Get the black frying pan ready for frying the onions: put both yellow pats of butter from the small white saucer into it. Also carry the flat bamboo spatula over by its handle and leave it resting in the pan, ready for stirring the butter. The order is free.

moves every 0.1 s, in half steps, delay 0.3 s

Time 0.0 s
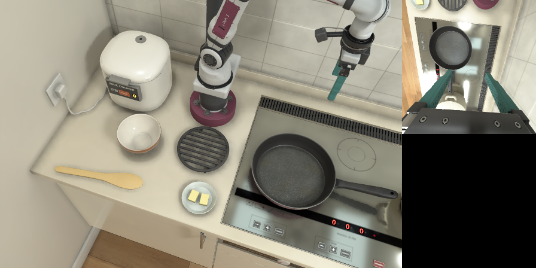C557 R592682410500600500533500595080

hold
R493506492501504502500
R485514480501512502500
R475524466501526504500
R465532456502538508500
R458538448506548511500
R456538447507552510467
R454538447507554510500
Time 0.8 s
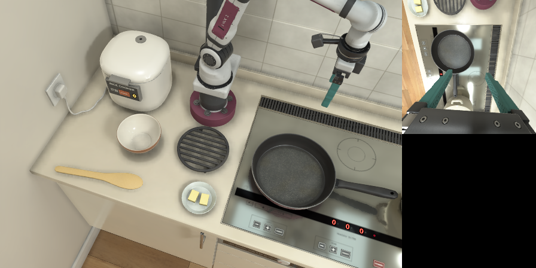C557 R588686405498600501544500590080

R455538449507554508500
R453538452509554508500
R452538454509554508500
R453538456511556507500
R451536459510556505500
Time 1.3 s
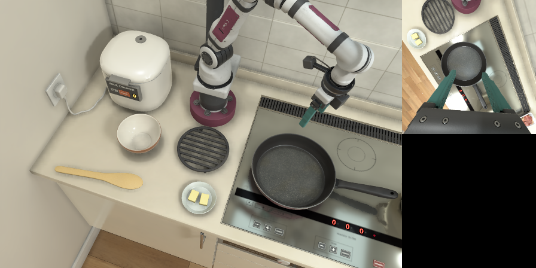C557 R577696392493599511580499560056

R450534461509554503500
R451534465511554503500
R450534468513554502500
R450534468511554501500
R448534468510554499500
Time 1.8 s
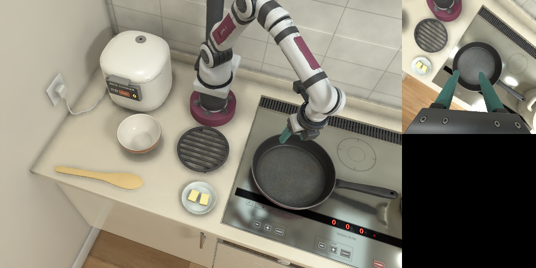C557 R564705381498597524599499514047

R447534471512554498500
R445534473511554496500
R444534476509554495500
R442534476511554494500
R443534478511554494500
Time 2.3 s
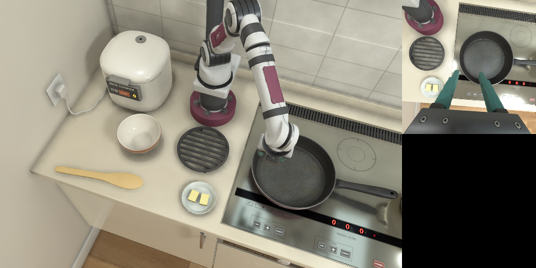C557 R550714373514593533594499465047

R441536481508554493500
R440534483508554491500
R436534484508554491500
R435536487508554491500
R434536491505554490500
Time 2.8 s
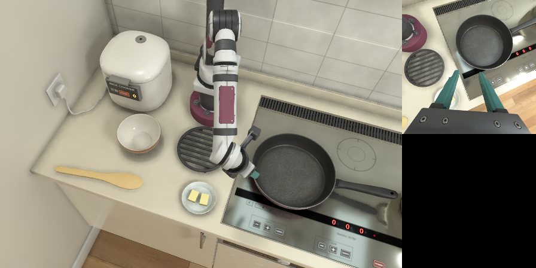C557 R535723367536588530565499424047

R435536493503554491500
R431538494503554491500
R430540497503554489500
R429542499501554489500
R429544499499554490500
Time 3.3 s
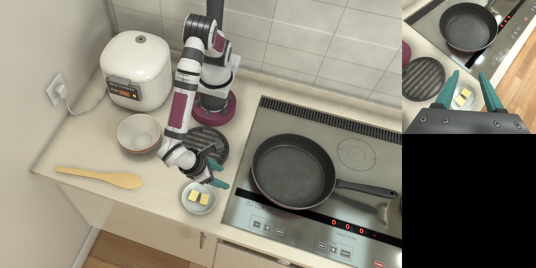C557 R518733365555582512522499402047

R431550501499552490500
R437556501499550490500
R456556501498538494500
R477550499498520501500
R491534499499506503500
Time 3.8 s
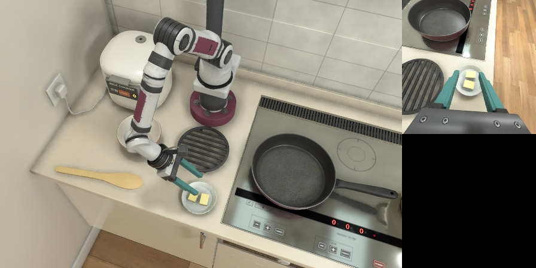C557 R500744365564575483474500404047

R497516499
hold
hold
R502502499
R508514498
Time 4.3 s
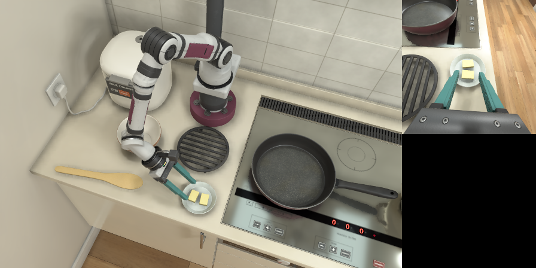C557 R495753365562574473461500408047

R516530497
R518536496
R515536495
R509526495
R506516498
R504508499
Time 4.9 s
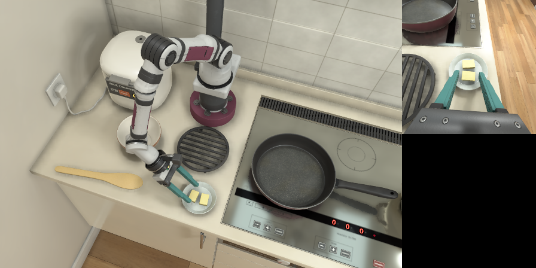C557 R498759364562574474461500408047

hold
hold
R500500500500500500486
hold
hold
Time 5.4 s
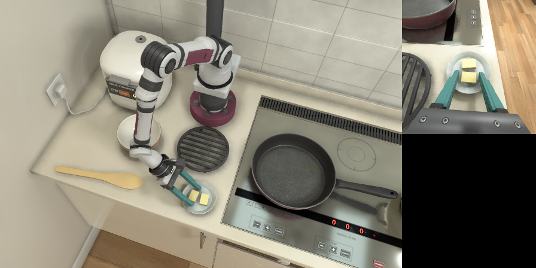C557 R500763363562574474461500408047

R498500501500500500497
hold
R500500500
R500496500
R500484500
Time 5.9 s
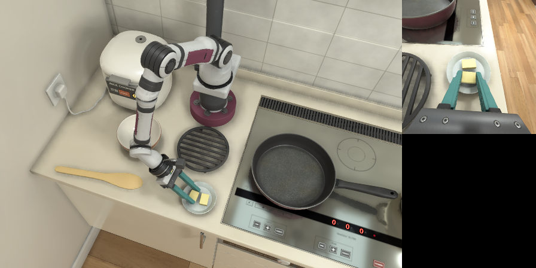C557 R500763363562574474461500408032

R500468500
R502460499
R500460500
R500474500
hold
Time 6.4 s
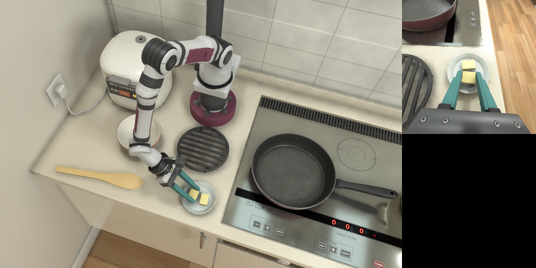C557 R499759363562574474461500408032

hold
hold
R513488500
R527474500500498500500
R547462498500496500500
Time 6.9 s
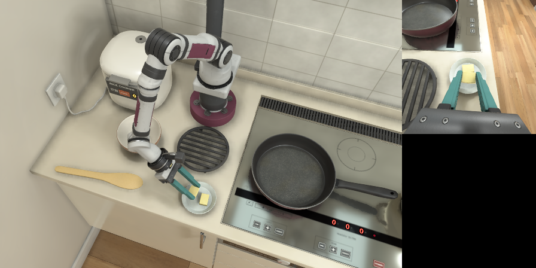C557 R500754363562574474461500408031

R568458497500494500500
R588464500500494500500
R602476504502494499500
R607484508501492497500
R609488512499492498500
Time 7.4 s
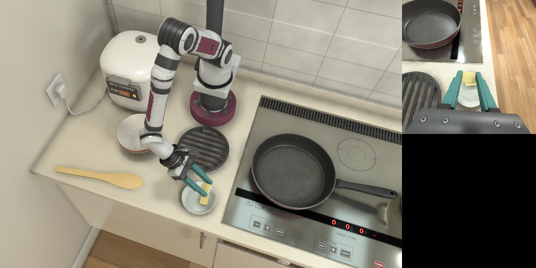C557 R511746363562575475464499407031

R608490516499492498500
R607490521499492498500
R605492526499492498500
R604494530499492498500
R601506533499492498500
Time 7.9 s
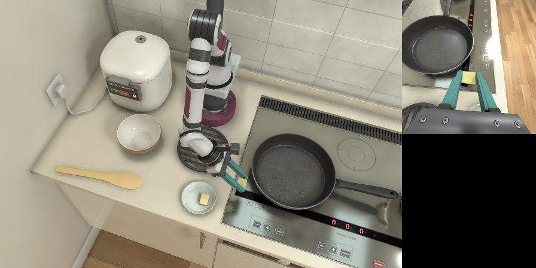C557 R539743366563575480469500405031

R595524535499492498500
R569554526499492498500
R541578516502492499500
R519580507
R508564504500498500500
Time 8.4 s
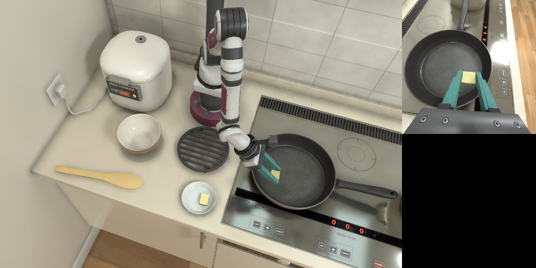C557 R564745373564575484476499403031

R501544502
R498528501500500500516
R499514498
hold
R500500500
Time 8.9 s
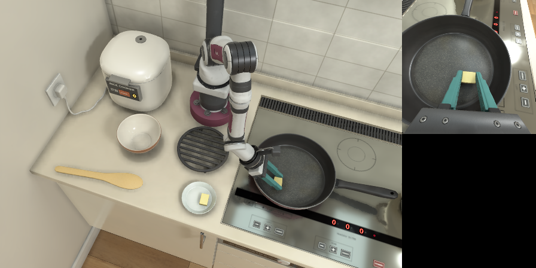C557 R568762375564575486479500402031

hold
hold
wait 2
R496484501
R490464501
R484440501
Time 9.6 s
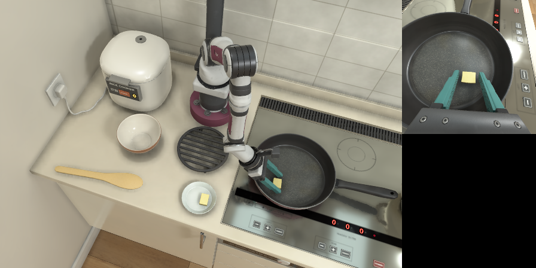C557 R568762375564575486479500402047

R478424496499500498500
R460422485
R440434477497500499500
R419460469
R407486464
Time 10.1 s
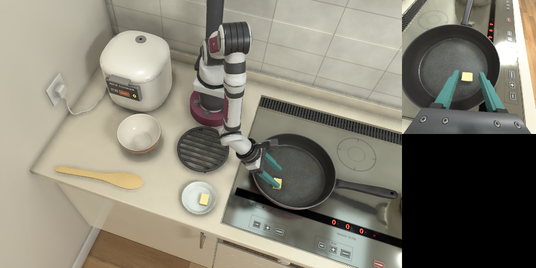C557 R564749374565575486479500402047

R399502465502500499500
R396508468
R394512475
R393512479
R392512484
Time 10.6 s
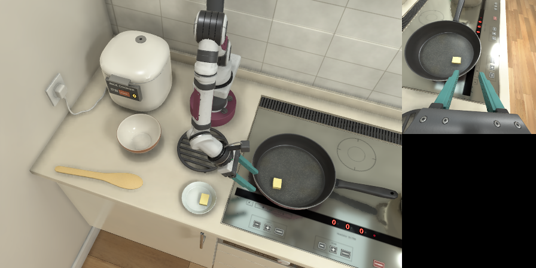C557 R541742367566574485479500402047

R394514489501502502500
R403526491
R418536492
R446542496500500500500
R474540498
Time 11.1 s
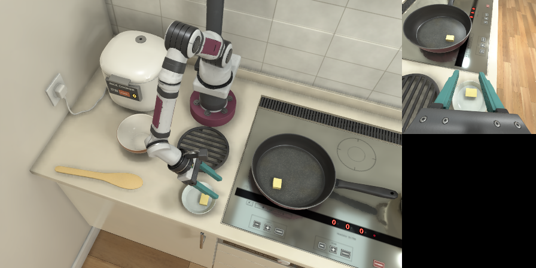C557 R514745362566574485478500402047

R493526498
R497510499
hold
hold
R506516498
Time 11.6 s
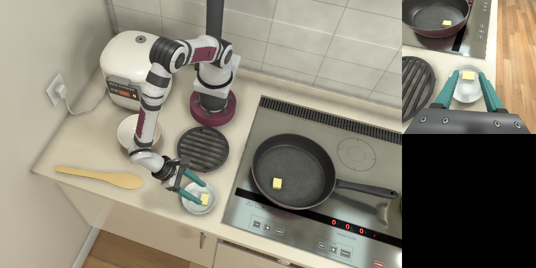C557 R505753361566574485478500402047

R512532498
R516538497
R514534498
R510528497
R506518498
hold
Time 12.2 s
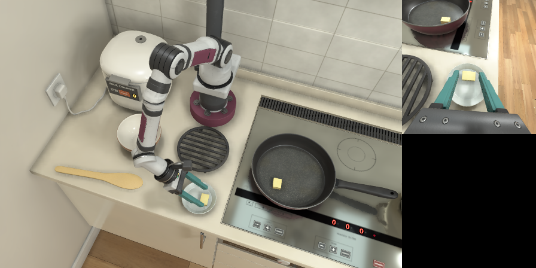C557 R507758361566574485478500402047

R502502499
hold
R500500500500502500485
hold
R500500500500500500500
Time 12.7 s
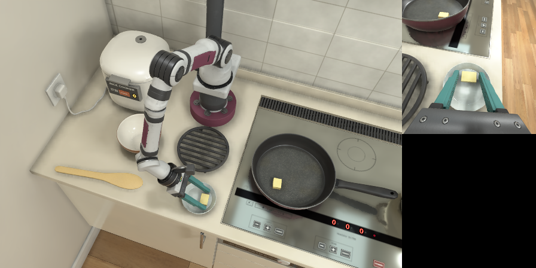C557 R508763361566574485478500402047

hold
R500500500
hold
R500490500
R500474500
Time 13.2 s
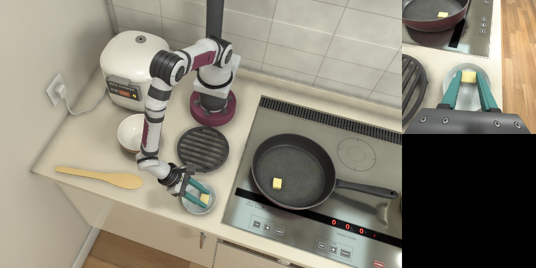C557 R508763361566574485478500402033

R500462500
R500458500
R500468500
R500484500
hold
hold
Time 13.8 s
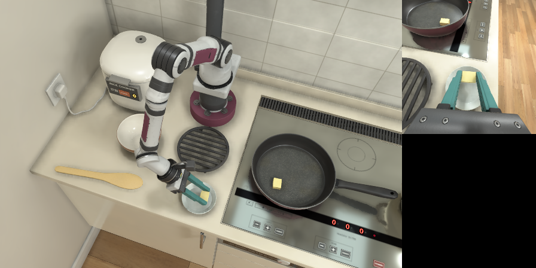C557 R508756361566574485478500403033

hold
R515488502
R532474502
R554464504
R573460506500502500500
R593466508
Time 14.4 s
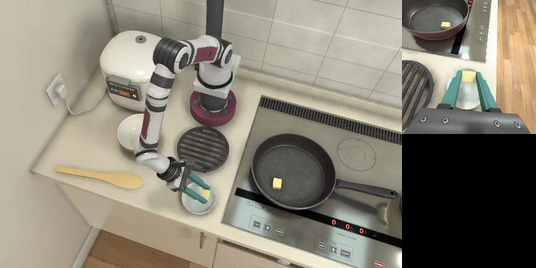C557 R509753361566574485478500403033

R605476509
R611484511502500499500
R612488515502502499500
R610490518
R610492518499502498500
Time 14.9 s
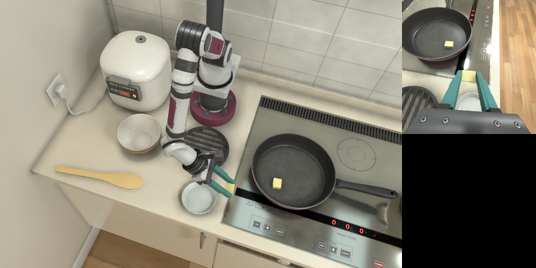C557 R529745362565575484477500403033

R609492520499502498500
R610492522499502498500
R610492524499502498500
R611494526497502499500
R608504529
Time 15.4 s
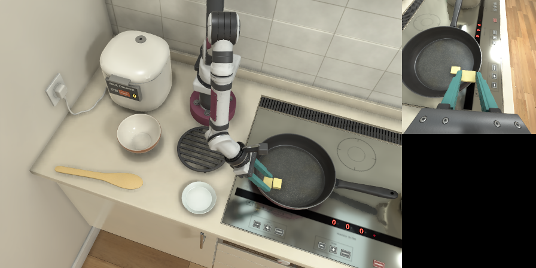C557 R558742366564575484475500403033

R601520529499502496500
R578552521501502497500
R553578515502500499500
R528580508
R511568503500500500500
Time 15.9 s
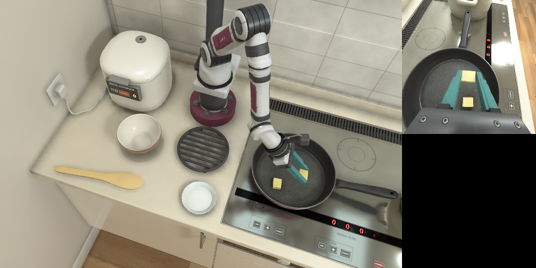C557 R585743373563575482473499404033

R502548499
R500530500500502500514
R498514501
R500504500
hold
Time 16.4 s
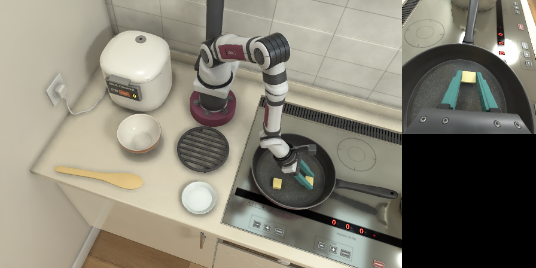C557 R593761375563575482473500404033

hold
hold
R494482500500498500500
R490462501501496497500
R488440502499486496500
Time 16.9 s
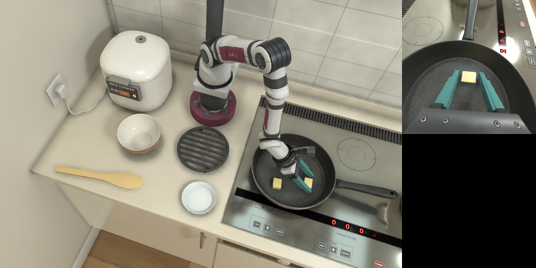C557 R593762375563575482472500404047

R485426498496478495500
R473426494497472497500
R460434485495468497495
R442454474496464499500
R424476465496462501500
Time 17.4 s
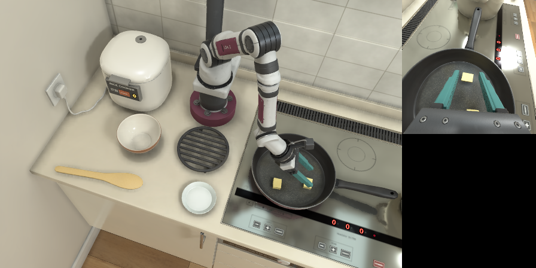C557 R589749375567573488483499401047

R408492462495458504500
R399502460495454504500
R394506462495450506500
R389506466496448508500
R385506469496446508500
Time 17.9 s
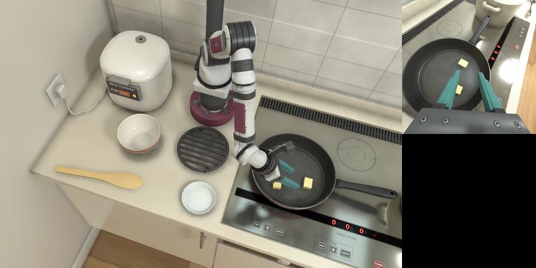C557 R568740367567574510521494402042

R383506474498446507500
R382506478497444509500
R383506480497442509500
R382506485496442508500
R383508489498442507500
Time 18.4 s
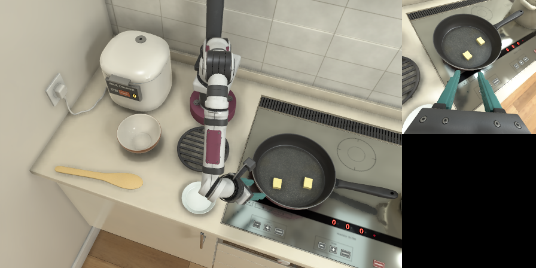C557 R542741360554577534560494420042

R383508495499442509500
R382506497499442509500
R381504502499440509500
R382504504499440509500
R382506506500440506500
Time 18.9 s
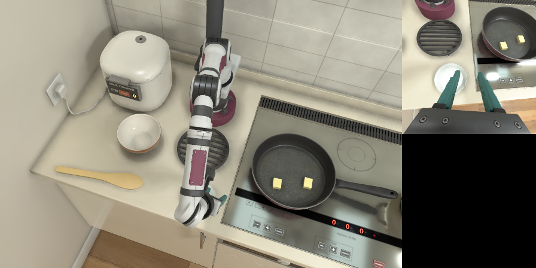C557 R512743357526581553591497459042

R383504508502442506500
R380504513504440507500
R381504515504440507500
R380504519506440505500
R379502521506440505500
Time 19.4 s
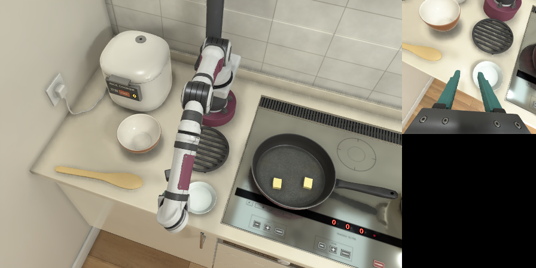C557 R481743359493582557600502509042

R380502525505442503500
R383502528505442503500
R387504534505444503500
R388504537503444503500
R390504543503446501500
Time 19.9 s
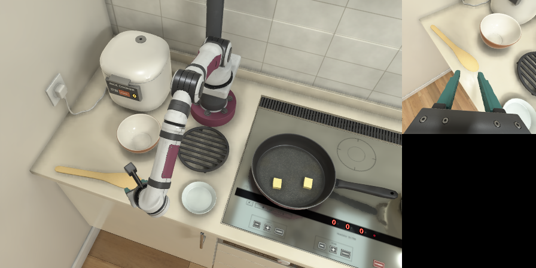C557 R451744365463579550582503557042

R393504546503448501500
R398504549503450501500
R401506550502452499500
R411520549502456499500
R423536543502462499500
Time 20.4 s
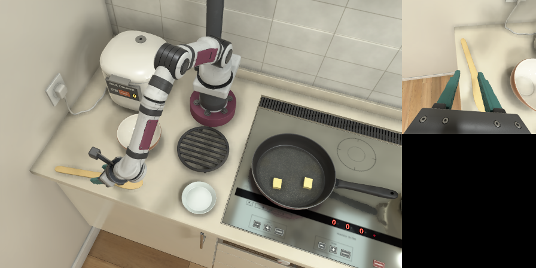C557 R422745375444577529548502588042

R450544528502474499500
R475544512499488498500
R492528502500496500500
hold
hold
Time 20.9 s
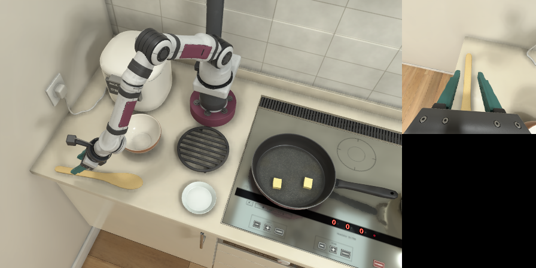C557 R404752385438578512519500598042

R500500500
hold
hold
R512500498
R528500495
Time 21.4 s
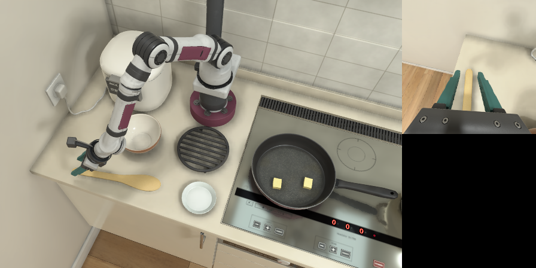C557 R403755386438578511518500598042

R546500494500498500500
R558500492
R553500494
R540500494
R522502497
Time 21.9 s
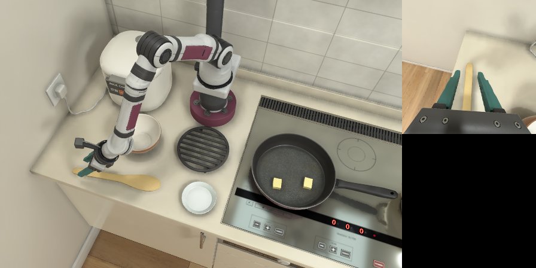C557 R410755385438577511517500599042

hold
hold
hold
R494516502
R488532502
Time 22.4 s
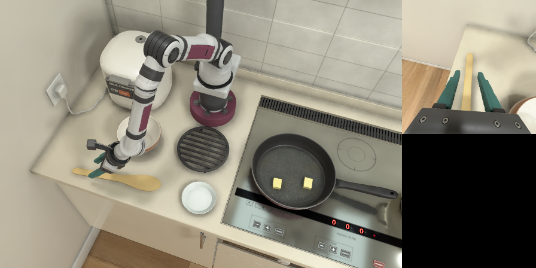C557 R417755384438577511517500599042

R484538503
R486534502
R490526501
R494518500
hold
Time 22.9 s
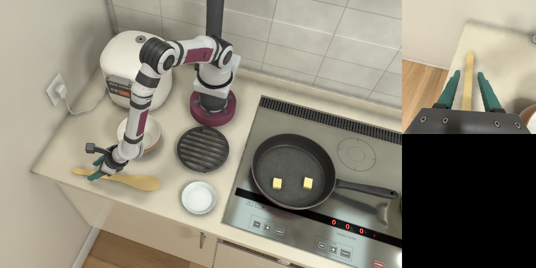C557 R415761384438578511517500599042

R498502501
hold
R500500500500498500493
hold
R500500500500500500493
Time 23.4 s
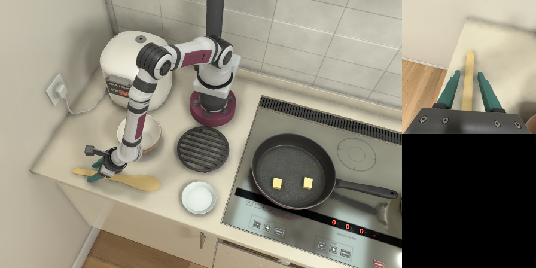C557 R413764384438578511517500598042

R500500500500500500493
R500500500500500500493
R500500500500500500493
R500500500500500500493
hold
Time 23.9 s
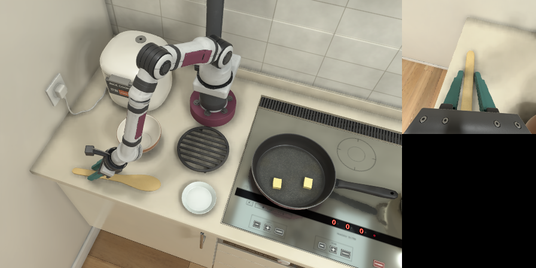C557 R413764384438578511517500599024

R500490500
R500476500500500500493
R500464500
R500458500
R500466500
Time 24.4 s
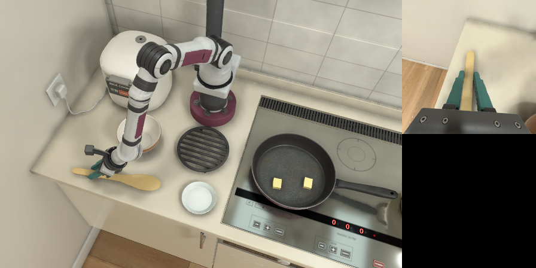C557 R413763384438578510517500599022

R500482500
hold
hold
hold
R508484498500498500500
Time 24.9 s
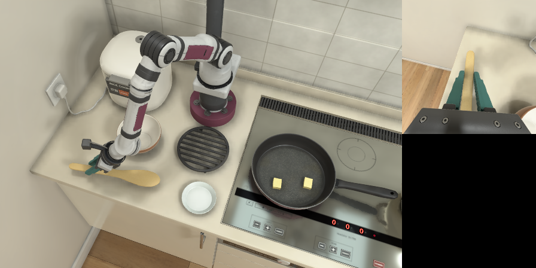C557 R413755384438578511517500599022

R517464493500494500500
R530440488501486502500
R543424484501480502500
R562426476501476502500
R578436469501474504500
R594460464501472504500
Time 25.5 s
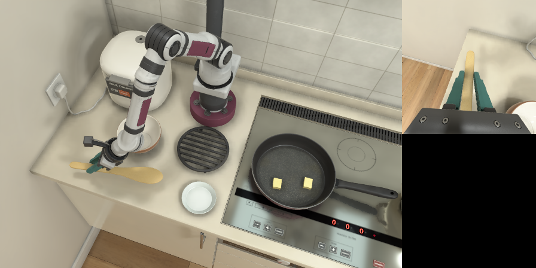C557 R417748383437577507511500599022

R603482461501472502500
R607494460500470500500
R609498461500468500500
R610498463499468503500
R612498463499468503500
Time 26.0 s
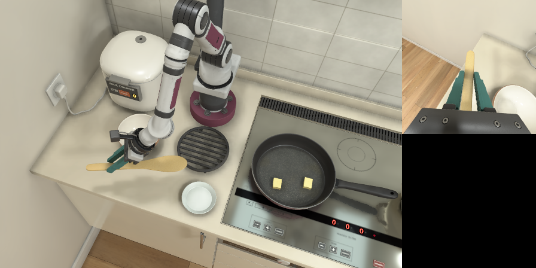C557 R438735375434575492488500599022

R613498464498466501500
R613498466498466501500
R612498469498466501500
R614498468499464503500
R614498468497464503500
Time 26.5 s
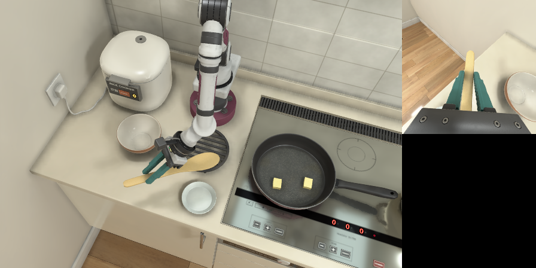C557 R466733365436572473461499592022

R616498470496464501500
R617498472498464501500
R617498473498464501500
R618498475496464501500
R619498477496464501500
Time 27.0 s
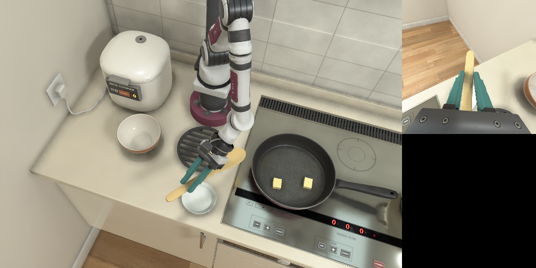C557 R495733357445569453435499576022

R619496477498464501500
R619496477498464501500
R621496479496464499500
R622496482496466499500
R621496485496466499500
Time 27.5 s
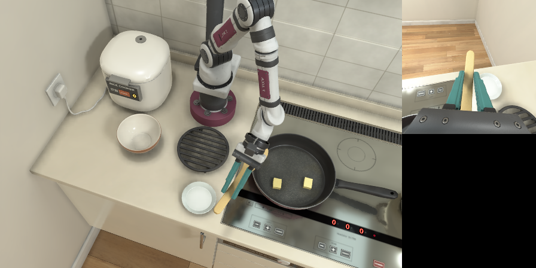C557 R525732351460567437415499553022

R621498485496466499500
R622500487495466497500
R620510487495466497500
R604540490496468499500
R579566492496470499500
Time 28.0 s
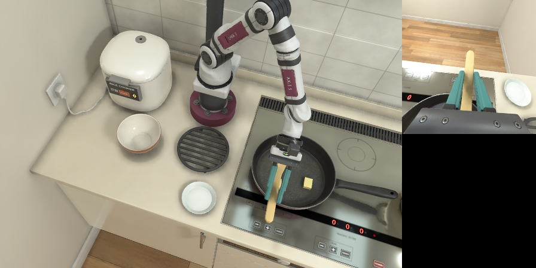C557 R556731347479564426404499526022

R547574496497478499500
R521566500500484500500
R506550500
R500534500
R500516500
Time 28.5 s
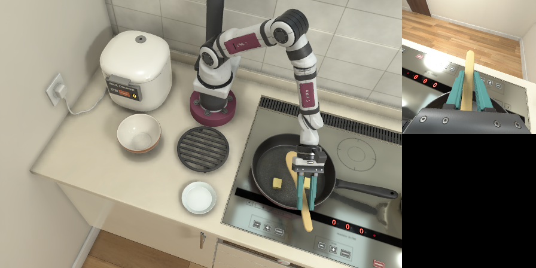C557 R578741344498561421400500502022

hold
hold
R500500500499500498524
hold
hold
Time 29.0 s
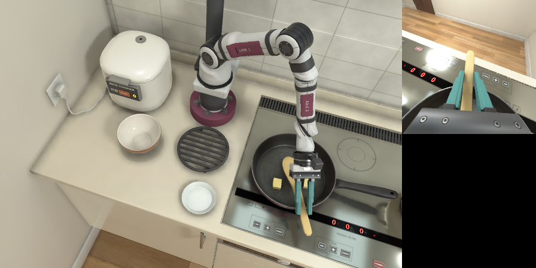C557 R579749344501561421400500498022

hold
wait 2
R501498502
R499484509
R499464517
R500440525
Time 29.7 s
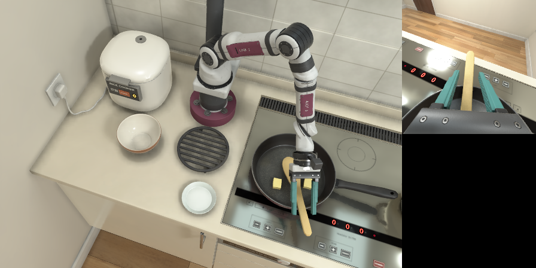C557 R579749344501561421400500498046

R499420530501500502500
R499408530
R499406523
R500424515
R501446508500500500500
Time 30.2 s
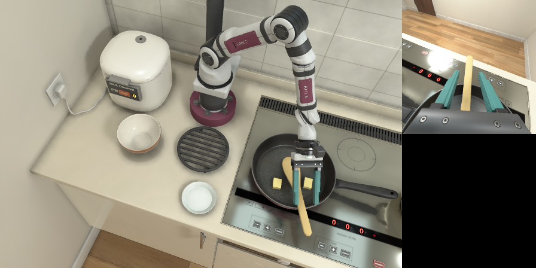C557 R579738349502561421400500498046

R499472503
R498490501
hold
hold
hold
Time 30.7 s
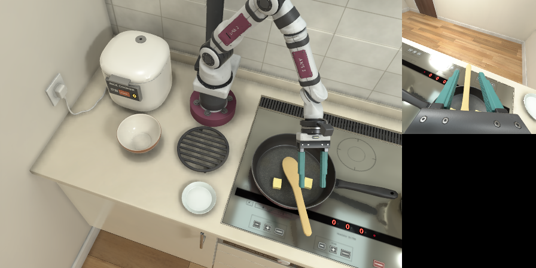C557 R579721353502561421400500498046

hold
hold
hold
hold
hold
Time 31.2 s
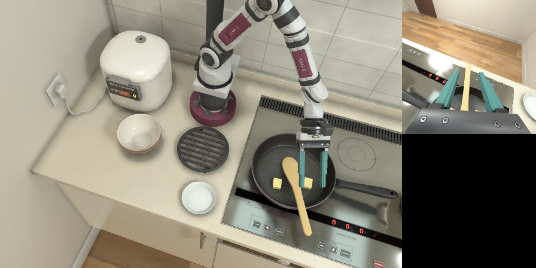C557 R579720353502561421400500498046

hold
hold
hold
hold
hold
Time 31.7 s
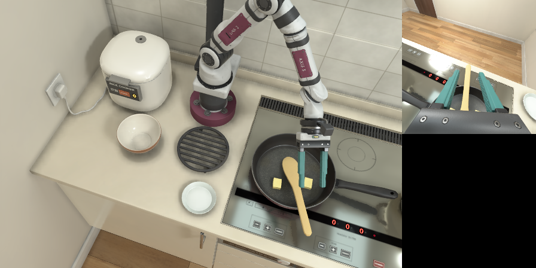C557 R579720353502561421400500498046

done
